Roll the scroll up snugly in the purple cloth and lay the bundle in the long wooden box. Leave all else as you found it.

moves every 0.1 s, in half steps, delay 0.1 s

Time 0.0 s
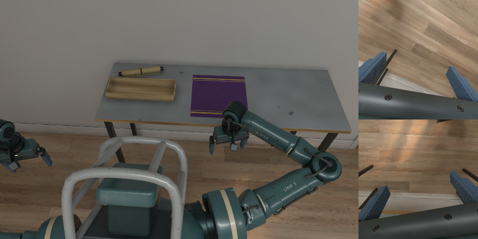C551 R539724390500600501402500482110e597681344 L365711365500600500402500482110e344655293

hold
B502499499
B506495497
B512490495
B519486492
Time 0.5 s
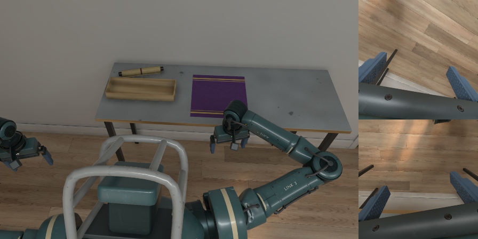C551 R540724391500600501402500482110e598681345 L366711367500600500402500483110e345655295

B526481489
B531477486
B535473484
B540470482
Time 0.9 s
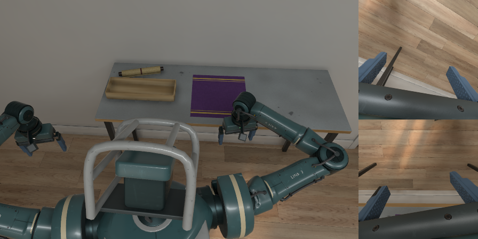C551 R550724402500600501401500485110e605681352 L375711384500600500401500486110e351655310

B544467481
B546464480
B548462479
B550461478
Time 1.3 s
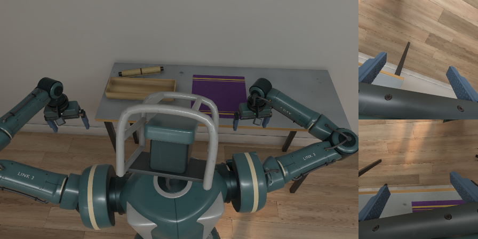C551 R567724418500600501400500491110e619681365 L392711410500600500400500492110e362655337

B551461477
B551461477
B550461478
B548462479
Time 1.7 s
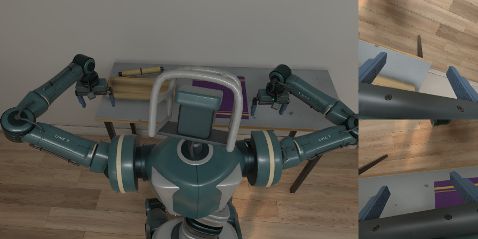C551 R589724436500600501400500498110e637681379 L413711440500600500400500499110e379655369

B546465479
B543467480
B539470483
B534474485
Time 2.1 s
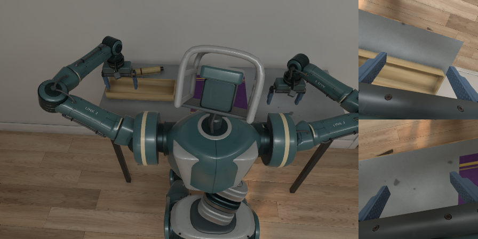C551 R609724450500600501400500504110e654681391 L434711465500600500400500505110e395655397

B529478487
B523482489
B518487492
B512491495
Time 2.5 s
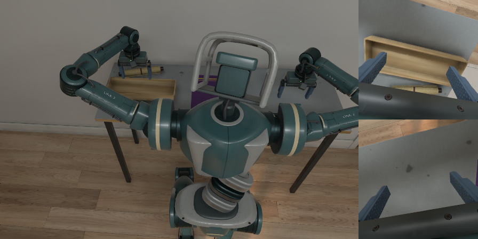C551 R621724458500600501400500508110e665681398 L447711480500600499400500508110e407655414

hold
hold
hold
hold
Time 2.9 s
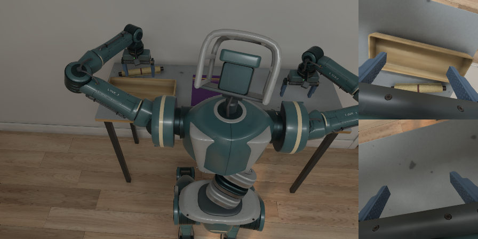C551 R623724460500600501400500508110e668681400 L449711482500600500400500509110e410655418

hold
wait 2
E505504
E524519
E549538
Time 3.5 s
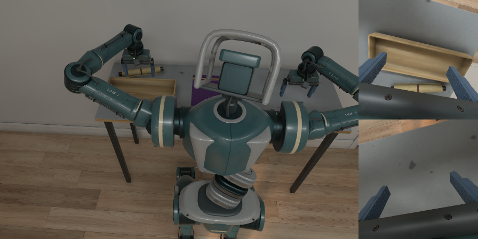C551 R623724460500600501400500508110e668681400 L449711482500600500400500509110e410655418

E564549
E556543
hold
hold
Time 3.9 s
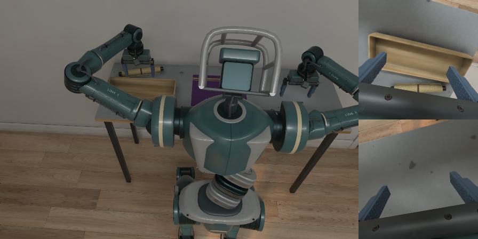C551 R623724460500600501400500508110e668681400 L449711482500600500400500509110e410655418

hold
hold
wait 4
L498500500
L492500499
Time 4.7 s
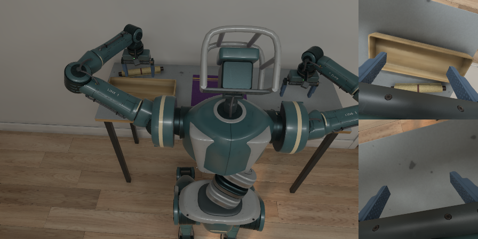C551 R623724460500600501400500508110e668681400 L449711482500600500400500509110e410655418

L486498499
L482498497502500498500e495502486
L478498498e492502479
L474498496502500498500e492506479
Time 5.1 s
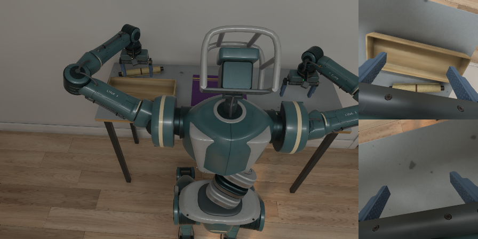C551 R623724460500600501400500508110e668681400 L446710482501600500400501509110e409655417

L467500495502500498500e490510479
L465500495504502498500e488512475
L463502493504502498500e488516475
L463504491502502496500e488518475
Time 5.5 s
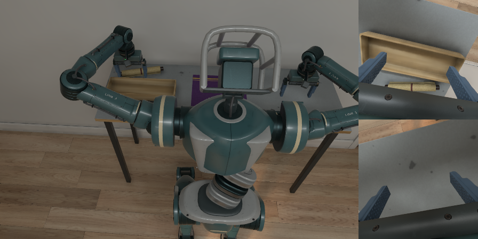C551 R623724460500600501400500508110e668681400 L440710481503600502400502509110e407658412

L463506491502504496500e488522475
L463510491504506494500e488526475
L465514491504508494500e488528477
L469516490501508492500e488530481
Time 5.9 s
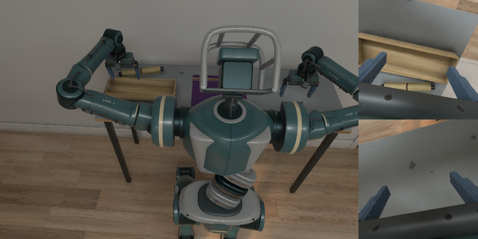C551 R623724460500600501400500508110e668681400 L432712479507600504401506513110e404663406

L473520492501510492500
L479524494503514492500
L484526497503516492500e489542487
L490528499503518492500e492542499
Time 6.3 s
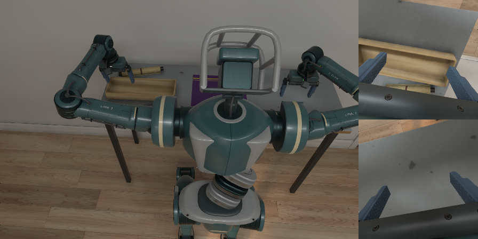C551 R623724460500600501400500508110e668681400 L427716477514599505403512521110e402670402

L496530502503520490500e492546501
L502530506503522492500e495544508
L509528511503526492500e495542516
L513528513504528494500e498536522
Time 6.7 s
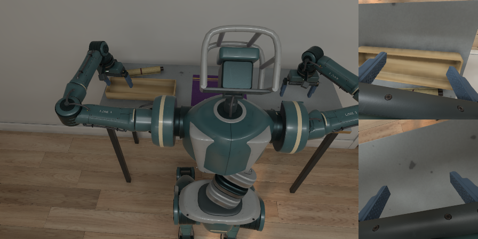C551 R623724460500600501400500508110e668681400 L426722478521598505408518535110e400679402

L518522519504530494500
L522522520504530496500
L524518522506532498500
L526514522506534500500
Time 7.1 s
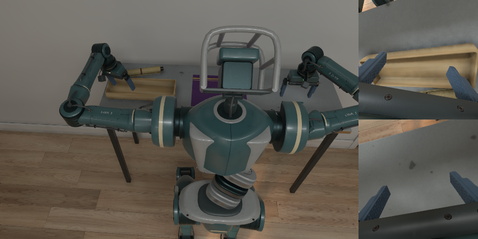C551 R623724460500600501400500508110e668681400 L430727482527596502419521555110e400686407

L526508524506534502500
L526504526506534504500
L524500526504532506500e509508541
L520498524505532508500e507476536
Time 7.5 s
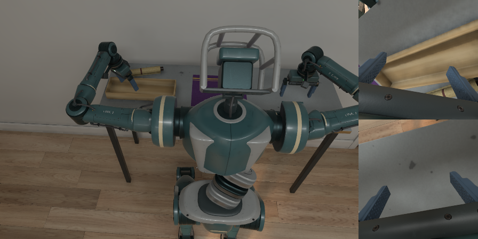C551 R623724460500600501400500508110e668681400 L435729487526596500436517575110e402694416

L518492525507532507500
L514490523505530510500
L512490521505526510500
L508486519505524512500
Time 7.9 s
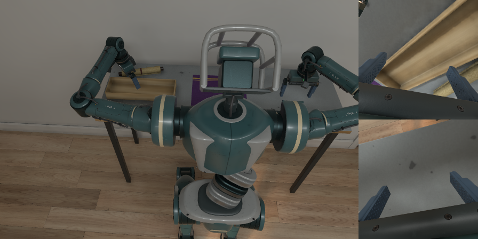C551 R623724460500600501400500508110e668680400 L439728492520598498454511588110e404691423

L505484518505524512500
L503482516503522512500
L499484514503518512500
L497484512503516510500
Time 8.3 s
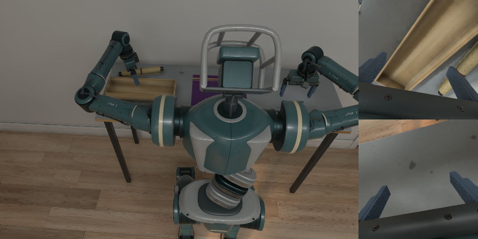C551 R623724460500600501400500508110e668681400 L440724496512599498469505595110e407692430

L497484510503514510500
L497486510503512510500
L497488508503510508500
L496490504500508506500
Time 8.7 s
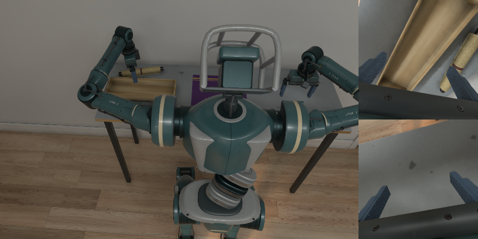C551 R623724460500600501400500508110e668681400 L440721498504600500480501598110e409692433

L496492502500506504500
L498494504
L498496502500502502500
hold
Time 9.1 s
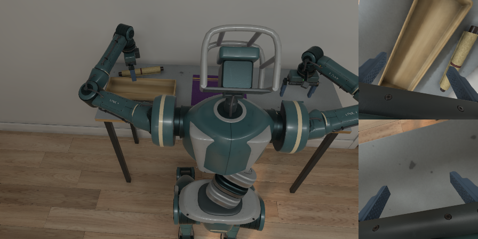C551 R623724460500600501400500508110e668681400 L439719499501600500484500599110e409691435

hold
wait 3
L498502498
hold
hold
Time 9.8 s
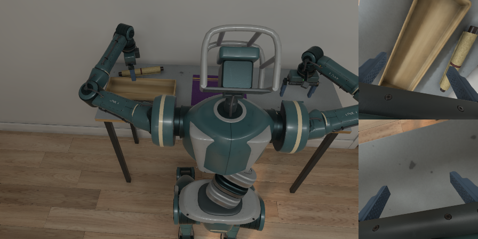C551 R623724460500600501400500508110e668681400 L438719499500600500484500599110e410691435

hold
R495502512500510500460 L503502512
R490504527500522500460 L504506522
R483508543500536500460 L502510530
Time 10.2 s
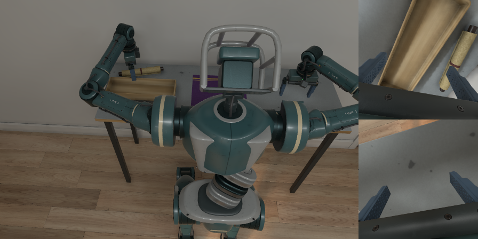C551 R622724461500600501401500513105e667680401 L439719500500600500484500599110e410691435

R480510554500548500460 L501512534
R477512562500554500460 L504514544
R477512564500554500460 L504518552
R477512564500554500460 L505518556
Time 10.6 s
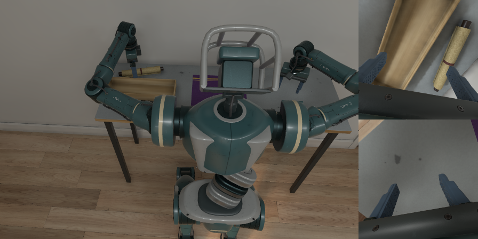C551 R618726473500600500411500546069e664678412 L439722509500600500484500599110e414692441

R477512564500554500460e472484556 L505518558
R477512562500554500500 L505518560
R477510564502554500500 L505520558
R477510564502554500500 L504524554
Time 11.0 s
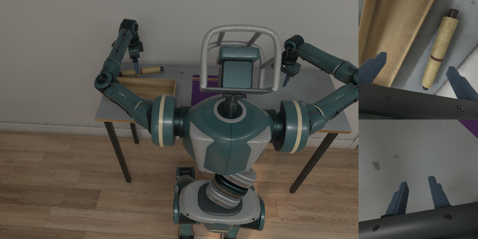C551 R613729487500600500436500577033e658675425 L440726521500600500484501599110e421693450

R475510564500554500500 L504530550
R475510562500554500500 L504536544
R477512562502554500500 L503538538
R479512562502552500500 L502534528
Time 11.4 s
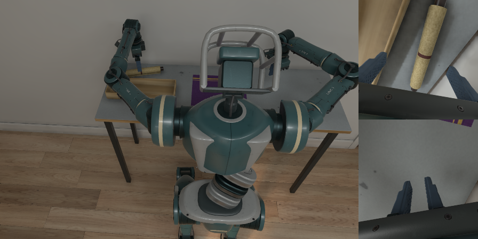C551 R608731500500600499472501596024e650675437 L441733531500600500484500599110e430694458

R479510560500550500500 L501530516
R482508548500540500500 L501528508
R487504533502528500500 L498526504
R495502516502514500500
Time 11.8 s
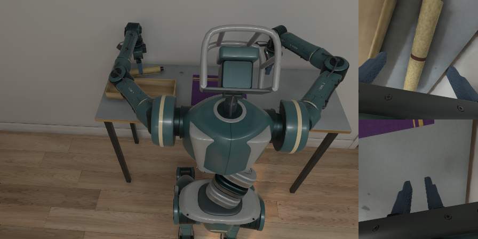C551 R604733512500600499505501600024e641676446 L442739535500600500484500599110e434696460

L500504500
R500500500
hold
L500504500500500500460
L502520500500500500460
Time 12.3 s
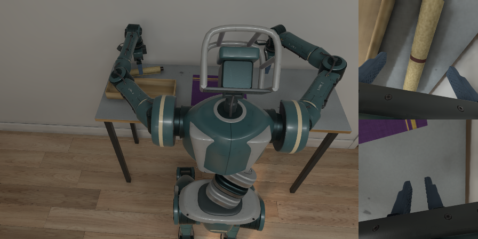C551 R603733513500600500508500600024e640676447 L442740535500600500484500599110e434696460

L504540500500500500460
L504548502500500500460
L504546502500500500460
L502528500500500500460
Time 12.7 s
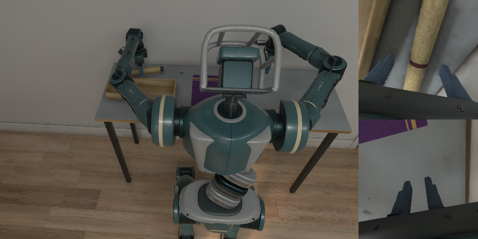C551 R603733513500600500508500600024e640676447 L442747535500600500484500599077e434700460

L502510500500500500462
hold
hold
hold
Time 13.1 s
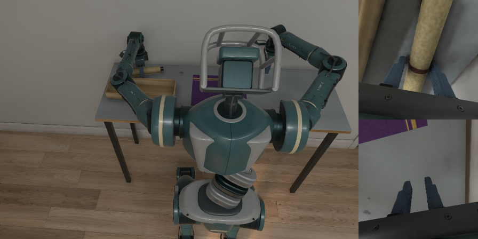C551 R603733513500600500508500600024e640676447 L443751535500600500484500599041e434701460

hold
hold
L500500500500500500495
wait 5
L500474502
L502444500e496470504
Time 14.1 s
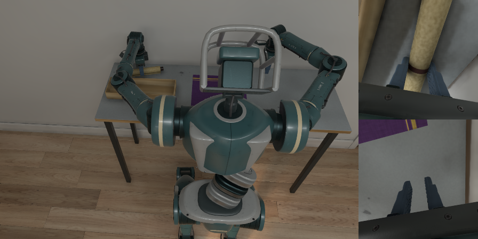C551 R603733513500600500508500600024e640676447 L443751535500600500484500599033e434701460

L514414497e494458502
L531406489500502500500
L568434478500504500500
L602474466500506500500
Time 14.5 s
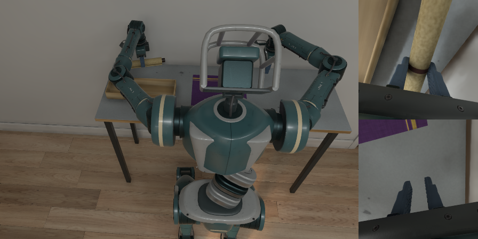C551 R603733513500600500508500600024e640676447 L447733533500600500485500599033e434694461

L619500458498508500500
L621502456498508498500
L623504458500508498500
L621502458500508498500e528500518
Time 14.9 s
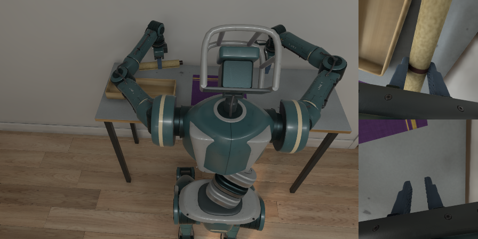C551 R603733513500600500508500600024e640676447 L472732525500600500491500600033e435697461

L623502458500508500500e534490521
L621502458500508500500e542490525
L621502458498508498500e548486526
L619502458498508498500e554488526
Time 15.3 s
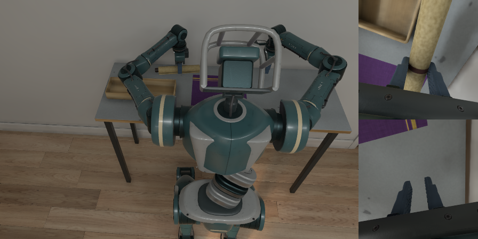C551 R603733513500600500508500600024e640676447 L497733515499600501497499600033e442697465

L621500458500508498500e566494527
L621502458500508500500
L619502458500508500500
L617504458500508498500
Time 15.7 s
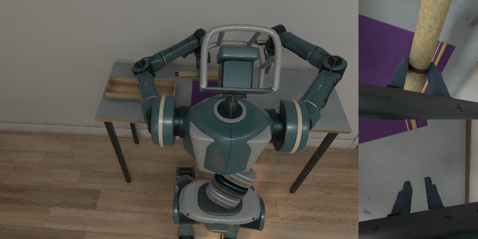C551 R603733513500600500508500600024e640676447 L523734506499600500502500600033e456695471

L605518463500508498500
L590536469500506500500
L559554479500504500500
L531562487
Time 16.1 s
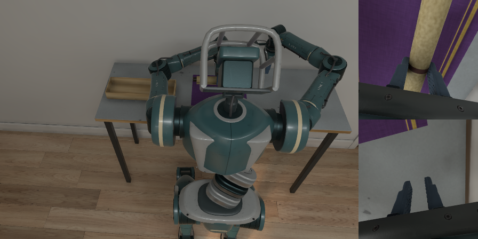C551 R604733513500600500508500600024e640676447 L544739499499600500507500600033e473697474

L510560497
L502548500e498518496
L500526500
L500508500
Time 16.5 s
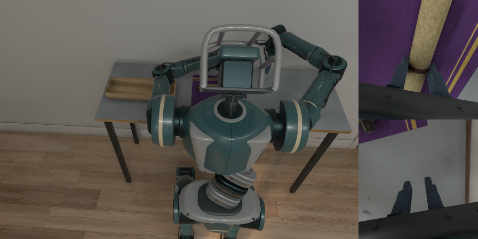C551 R603733513500600500508500600024e640676447 L546751498500600500508500600033e476703473

hold
hold
R488506503 L500500500500500500516
R474512506 L500496500
R463518509 L500474500
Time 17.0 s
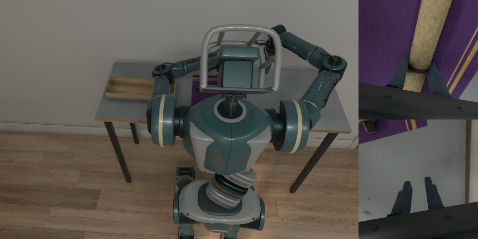C551 R603733513500600500508500600024e639676447 L546751498500600500508500600038e476703473

R457522512 L496452504
R447526512 L478448522
R441528515 L452458546
R437528517 L429476568
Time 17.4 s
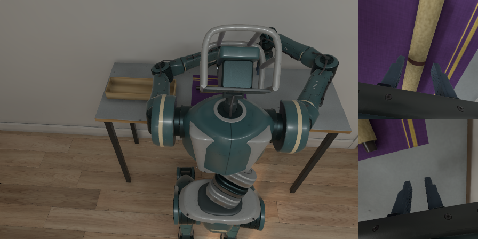C551 R594738515500600500508500600024e634678452 L545743500500600500508500600049e475700473

R441528515e452506528 L416494581
R447526512 L413508585
R453522512 L418514581
R463518511 L445526561
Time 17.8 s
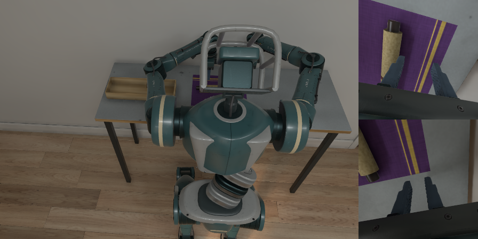C551 R581744519500600500508500600024e624680458 L528741516500600499508501600049e467697473

R473514508 L475538536
R484508503 L495530514
hold
hold
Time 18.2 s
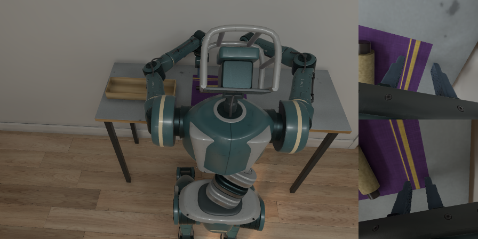C551 R575747520500600500508500600024e619682460 L521747525500600499508501600049e467699473

hold
R500508502 L500510500502502500475
R500516502 L500518500
R498522500 L498524498e498506500
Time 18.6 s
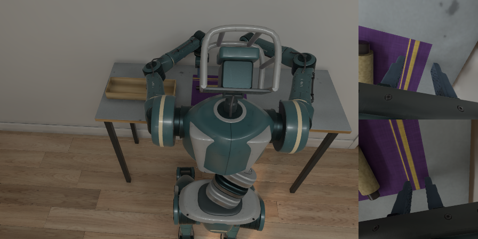C551 R575747520500600500508500600024e619682460 L521747525500600500508500600047e467699473

R498522500 L498524498e496504498
R498522502 L498522498
R500520502 L498520498
R500512502 L500512500
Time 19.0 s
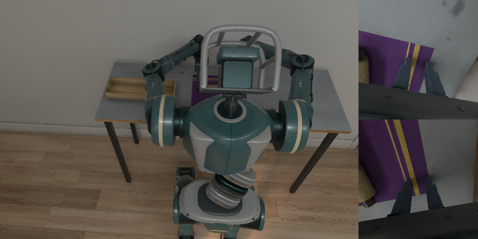C551 R574752521500600500508500600024e618684460 L520752525500600500509500600024e466701472

hold
hold
R502506500500500498490 L500508500500500500490
R502504500500500498490 L500506500500500500490
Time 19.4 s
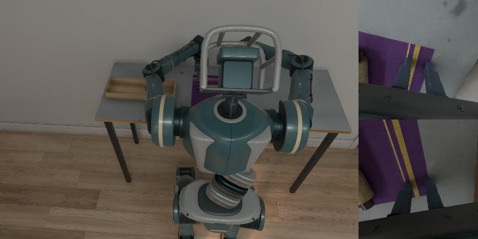C551 R574753521500600500508500600024e617685461 L520752525500600501509499600024e466701472

R500504500498500500490 L498504500500500500490
R500504500498500500493 L498504502500500500493
R500504500500500500494 L500504502500500500494
hold
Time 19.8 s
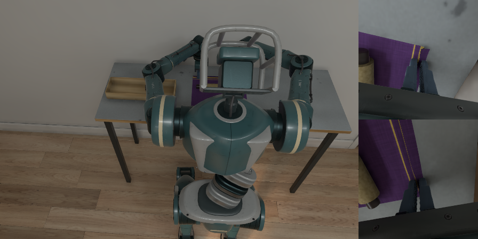C551 R574753521500600500508500600005e617685461 L520752525500600500509499600005e466701472

hold
hold
R501488492 L499488492
R501472484 L499470484
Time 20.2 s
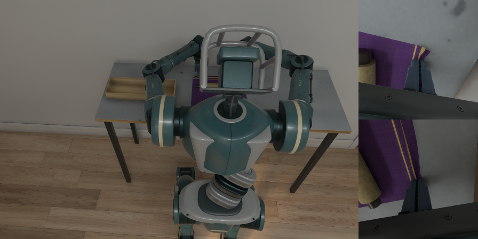C551 R574753521500600500508500600002e617685461 L520752525500600501509499600002e466701472

R498452474 L498448474
R497446464 L497438464
R496450452 L496442450
R495458444 L495452440
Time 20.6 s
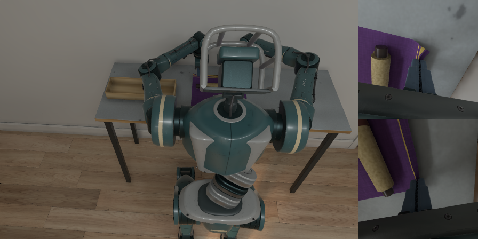C551 R574744516500600501508499600002e622680458 L520743519500600501509499600002e461698472

R495472438 L494468432
R495486434 L494488426e463500489
R495506436 L494512428e465510487
R495518442 L495528434498500500500e469516486
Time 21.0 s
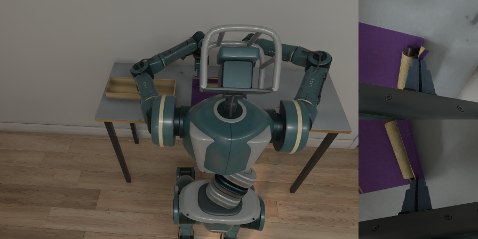C551 R573738503500600501508499600002e630675454 L519736505500600501509499600002e453697470

R496528454 L496536452e481522489
R498528470 L498532470e485518491
R499518486 L499518486
R500506496498500500500 L500508496
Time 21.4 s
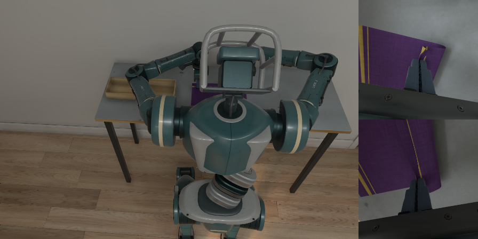C551 R572743493500600501508499600002e634676452 L518743495500600501509499600002e448701468

hold
hold
hold
R500500500500500500522 L500498500500500500522
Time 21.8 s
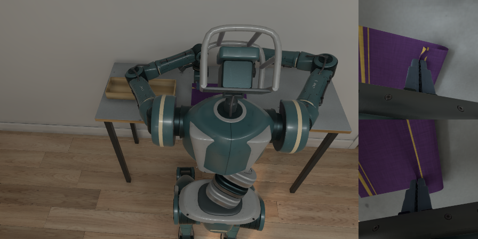C551 R572744492500600500508500600002e634677452 L518744494500600500509500600002e448701467

hold
hold
hold
hold
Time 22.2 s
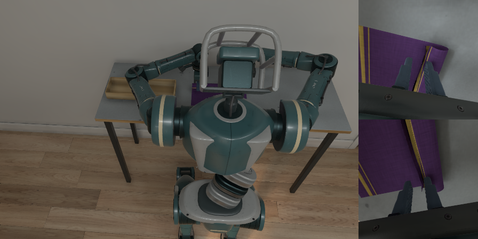C551 R572744492500600500508500600024e634677452 L518743494500600500509500600024e448701467

hold
R500502498 L500502498
R499512486 L499512488
R498520472 L498522474
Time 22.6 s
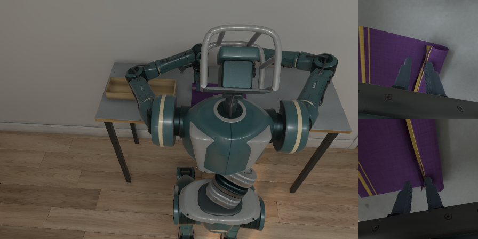C551 R572744492500600500508500600024e634677452 L518744494500600500509500600024e448701467

R498520450 L498520454
R496514428 L496514430
R492506402 L492504404
R489500387e522488480 L487502391
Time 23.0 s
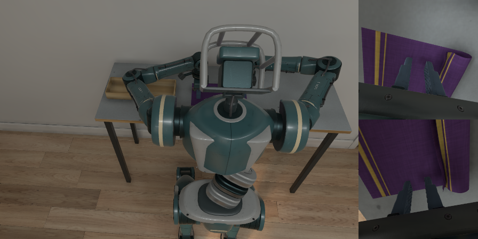C551 R571748480500600500508500600024e637678449 L517747482500600501509499600024e445704465

R491510394 L488512403
R493522418 L492524424
R496530454 L495530460
R499528484 L499526486
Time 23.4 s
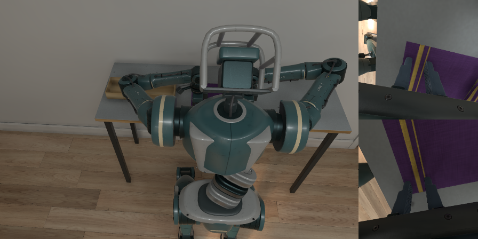C551 R569751460500600500508500600024e641678446 L515751464500600501509499600024e440707462

R500518498 L500516498
hold
R500506500
hold
R500506500498500500490 L500506500498500500490
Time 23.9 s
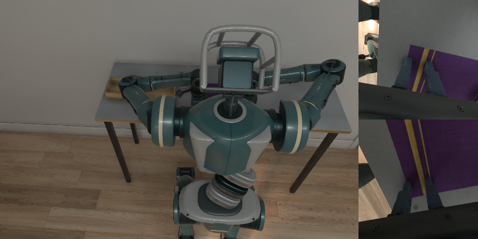C551 R569753459500600501508499600024e641679447 L514753463500600501509499600024e440709461

R500506500498500500490 L500506500498500500490
R500504500498500500491 L500506502500500500490
R502504500498500500493 L500506500500500500493
R502504500498500500494 L500506500500500500494
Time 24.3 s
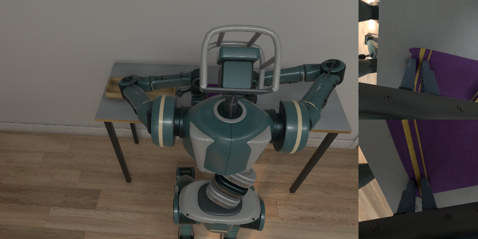C551 R569753459500600501508499600007e641680447 L514753463500600501509499600007e440709461

hold
hold
hold
hold
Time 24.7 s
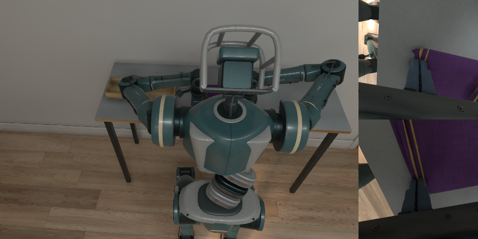C551 R569753459500600500509500600002e641680447 L515753463500600501509499600002e440709461

hold
hold
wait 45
R501486508 L501488510
R501466518 L502466520
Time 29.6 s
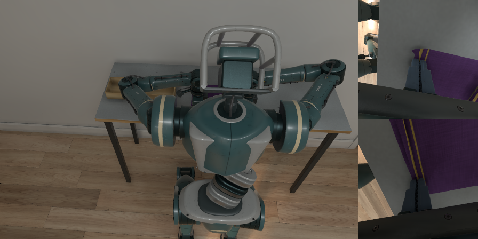C551 R569753459500600500509500600002e641680447 L514753463500600501509499600002e440709461

R503440532 L503436534e507456515
R503426542 L504416546e510428521
R504422554 L507414562e512424521
R505426564 L508422574e513426517
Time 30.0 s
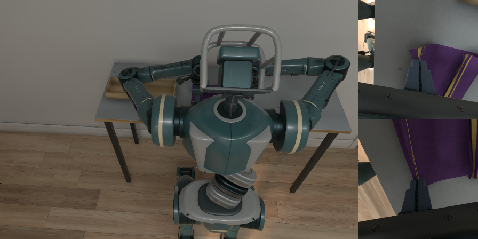C551 R570740466500600500509500600002e641674446 L515739471500600501509499600002e441700464

R506432574 L507432586e519440514
R506442580 L508444594e527456516
R507458588 L508472602
R508474594 L508498604
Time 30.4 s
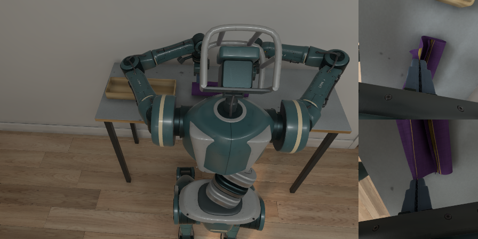C551 R571726482500600499509501600002e638668447 L517725490500600500509500600002e446687468

R508496596502500500500 L506520596
R508516596e458508529 L505538584
R507536592 L505550560
R507550582 L503552538
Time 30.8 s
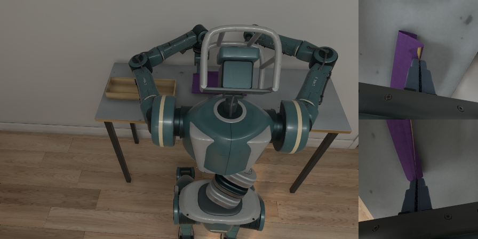C551 R573726503500600499509501600002e631669452 L519730509500600500509500600002e454688471

R505566566 L500552526
R504572552 L502552522
R503572534 L502552522
R502564520 L502550520
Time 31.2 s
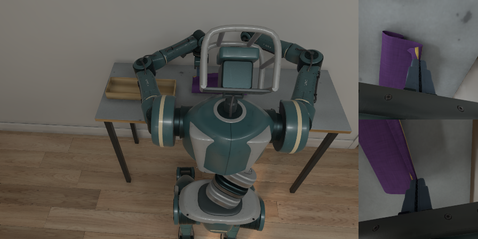C551 R574739516500600499509501600002e622677458 L519740515500600500509500600002e457693472

R503552512 L501544518
R501540508 L501538516
R500524502 L501522510
R500508500
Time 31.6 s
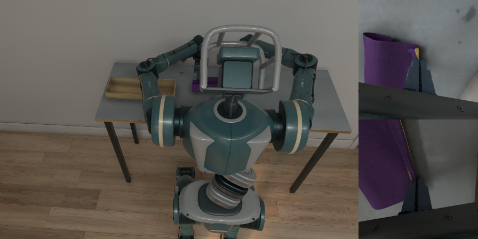C551 R574749518500600500508500600002e620683460 L519749519500600500509500600002e460697472

hold
hold
hold
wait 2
R502476500500500500540 L500480500500498500540e498480502
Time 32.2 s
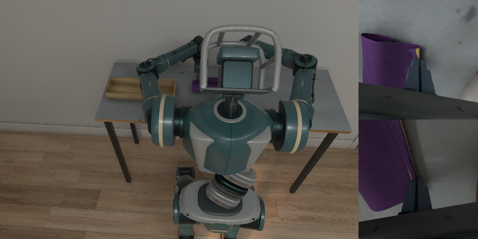C551 R574749518500600500509500600002e620683460 L519749519500600500509500600002e460697472

R510452495500500500540 L502460498500496500540e498474502
R541444481500500500540 L517448487500496500540
R573456466500500500533 L536454471500496500540
R599466456 L563470455500498500540
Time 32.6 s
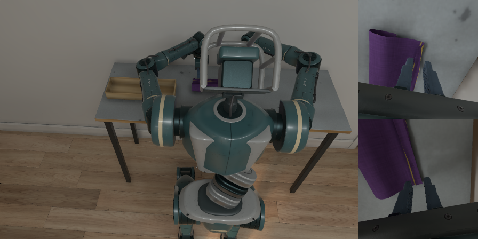C551 R577742516500600500508500600026e624679458 L520743517500600500507500600024e460693472

R606474451 L579492439500500500540
R608478449 L585506433498500500540
R602480452e571490434 L579506437498500500540
R581482463e552492446 L562504451500500500540
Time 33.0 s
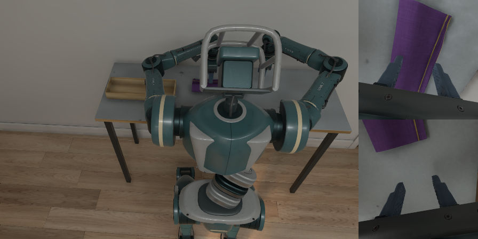C551 R600736506500600501509499600050e643676445 L536740506500600500506500600060e468693474

R556488473e533494461 L541502467500500500540
R529496486 L521502484500500500532
hold
hold
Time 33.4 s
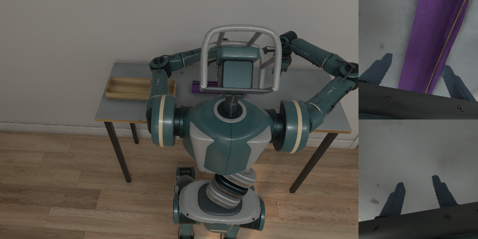C551 R612733500500600500508500600050e651675435 L545740498500600501506500600096e474694474

hold
hold
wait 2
L500514498500502500460
L500528498500502500460
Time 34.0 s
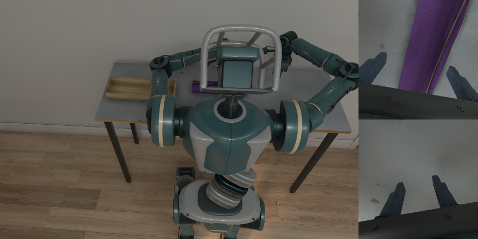C551 R613733500500600500509500600050e651675436 L545740498500600501506499600110e474694474

L498540498500504500460e496514498
L498544498500506500460e498516498
L498540498500504500460e498516498
L500532498500502498460
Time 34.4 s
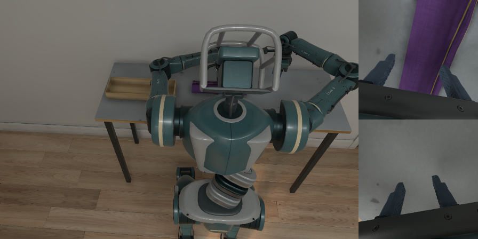C551 R612733500500600500509500600050e651675436 L545748498500600500509500600077e474697474

L500518498500502500463
R500498500
L500498500500500500500
hold
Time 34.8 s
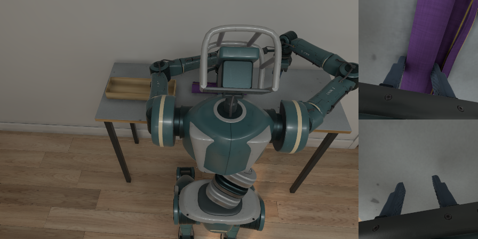C551 R612733500500600500509500600050e651675436 L545752497500600500510500599041e474699473

L500500500
hold
L500500500500500500493
L500500500500500500504
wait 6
L494474500
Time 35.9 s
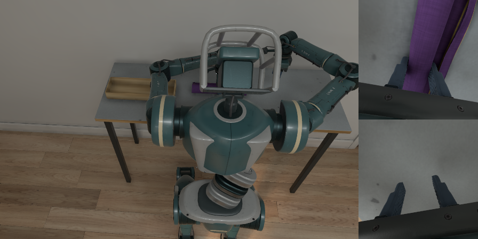C551 R613733500500600500509500600050e651675436 L545752497500600500510500600036e473699473

L488444499
L482418499
L474408498
L457410495496500500500
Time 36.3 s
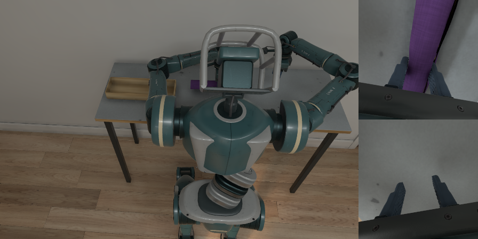C551 R613733500500600500509500600050e651675436 L543742497500600501510499600036e471695474

L435422491494500500500
L405454488492500501500e419470487
Re500498500 L380484484488500501500e393472473
L370500482486500501500e393486465
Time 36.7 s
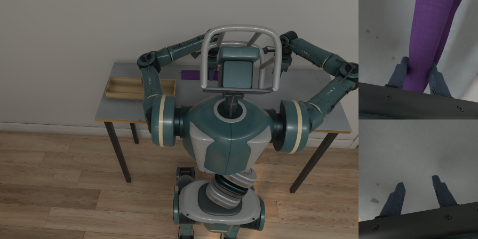C551 R613733500500600500509500600050e651675436 L529726496500600497510503599036e459687472

L370504482486500501500e398500456
L370504482486500503500
Re500504500 L368504483486498503500e409496443
L368500483486498503500e415484437
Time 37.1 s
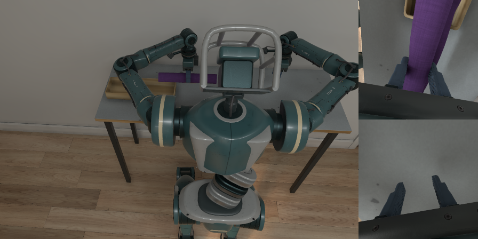C551 R613733500500600500509500600050e651675436 L501727492499599487510513599036e437686463

L368500483486500501500e422490434
L368502483486500501500
L368502483488500503500
L370502482488500503500
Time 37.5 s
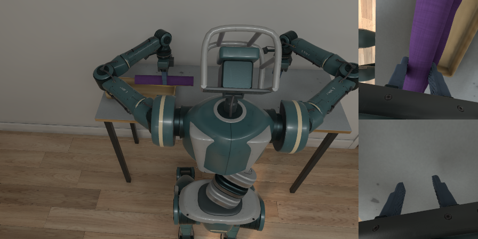C551 R613733500500600500509500600050e651675436 L473727488499597477509523597036e420685449

L376500484488500503500
L401502486490500503500
L429502490492500503500
L463500495
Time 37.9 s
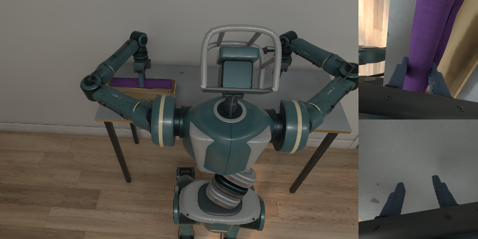C551 R612733500500600500509500600050e651675436 L448727485498595470508530595036e411686437

hold
hold
hold
hold
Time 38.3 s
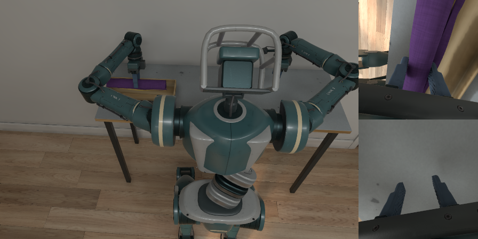C551 R613733500500600500509500600050e651675436 L443727484497595468508532594036e410686436

hold
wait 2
L500516500
L500532500
L498544500e496504496
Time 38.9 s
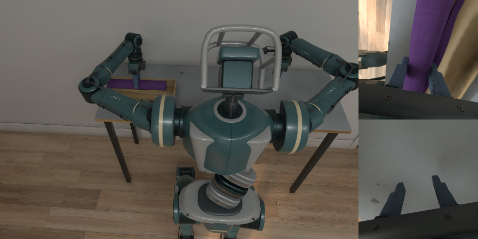C551 R613733500500600500509500600050e651675436 L444730484497595468508532594036e410686436

L500544504504502500500
L502534520512502499500
L503524536520502498500
L504516544526500498500
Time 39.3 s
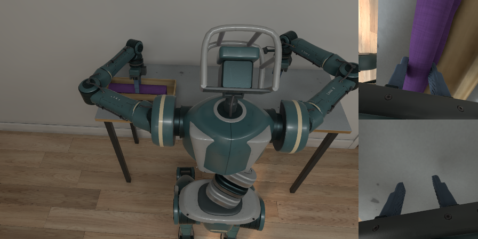C551 R612733500500600500509500600050e651675436 L444738487497596473509527596036e410688435

L506516546528500498500
L503522542526500498500
L503530538522500498500
L502534530518500499500
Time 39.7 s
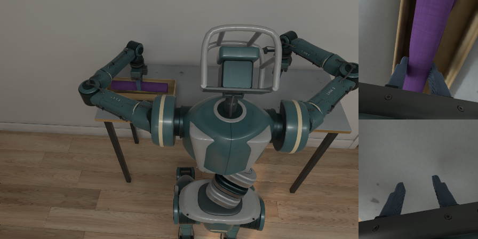C551 R613733500500600500509500600050e651675436 L445742496499600491510509599036e409689435

L502534520512500499500
L501530512508500499500
L500524506
L500512502
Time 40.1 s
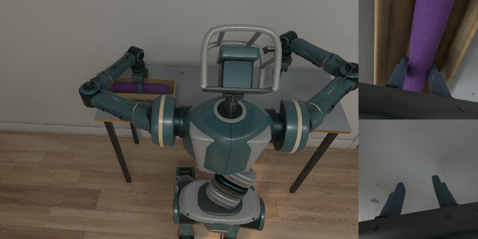C551 R613733500500600500509500600050e651675436 L445749500500600500510500600036e409691434

hold
hold
hold
L500500500500500500516
hold
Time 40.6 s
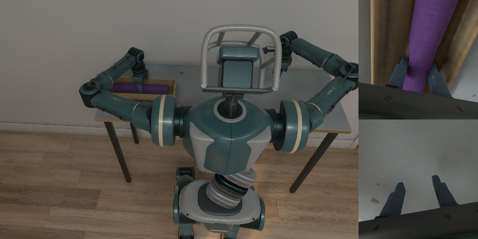C551 R613733500500600500509500600050e651675436 L445750500500600500510500600037e409691434

hold
hold
L500496500
L500482500
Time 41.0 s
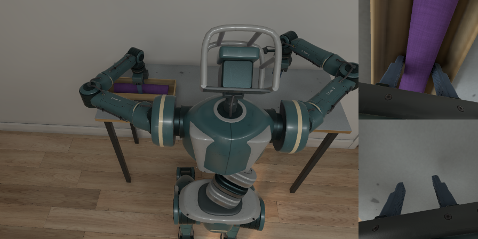C551 R613733500500600500509500600050e651675436 L445750500500600500510500600052e409691434

L500462500
L500446500
L500436498
L499430484
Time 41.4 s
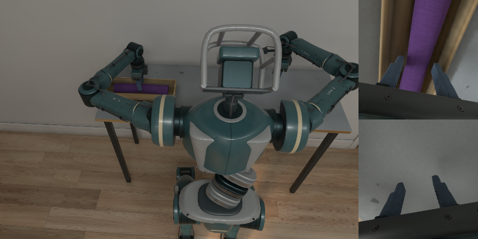C551 R613733500500600500509500600050e651675436 L445742500500600500510500600052e409690434

L497426468
L496428450
L495436438500500498500
L496452446
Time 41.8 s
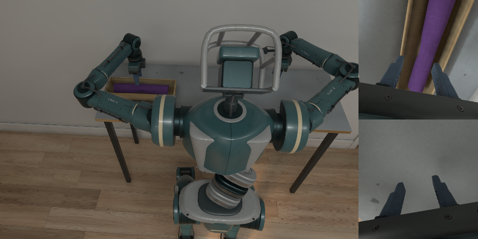C551 R613733500500600500509500600050e651675436 L444726492500600500510500600052e407686430

L497466464
L499482482
hold
hold
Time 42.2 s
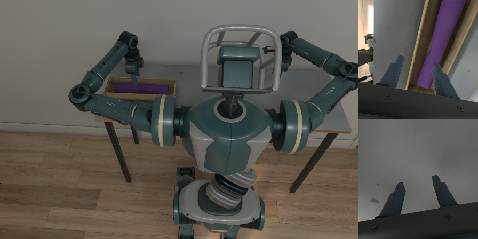C551 R613733500500600500509500600050e651675436 L443720485500600500510500600052e404685424

hold
hold
hold
hold
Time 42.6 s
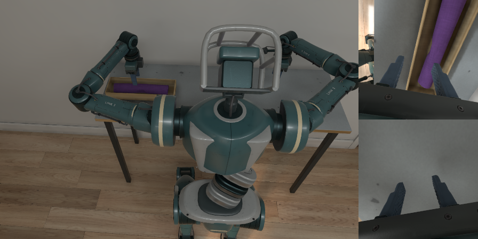C551 R613733500500600500509500600050e651675436 L444720485500600500510500600052e404685424

hold
hold
hold
hold
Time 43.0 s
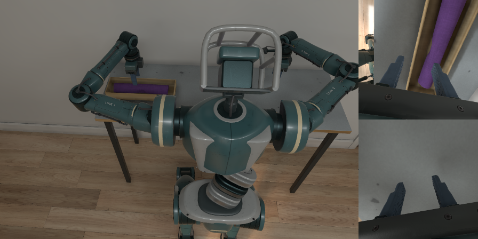C551 R613733500500600500509500600050e651675436 L444720485500600500510500600052e404685424

done
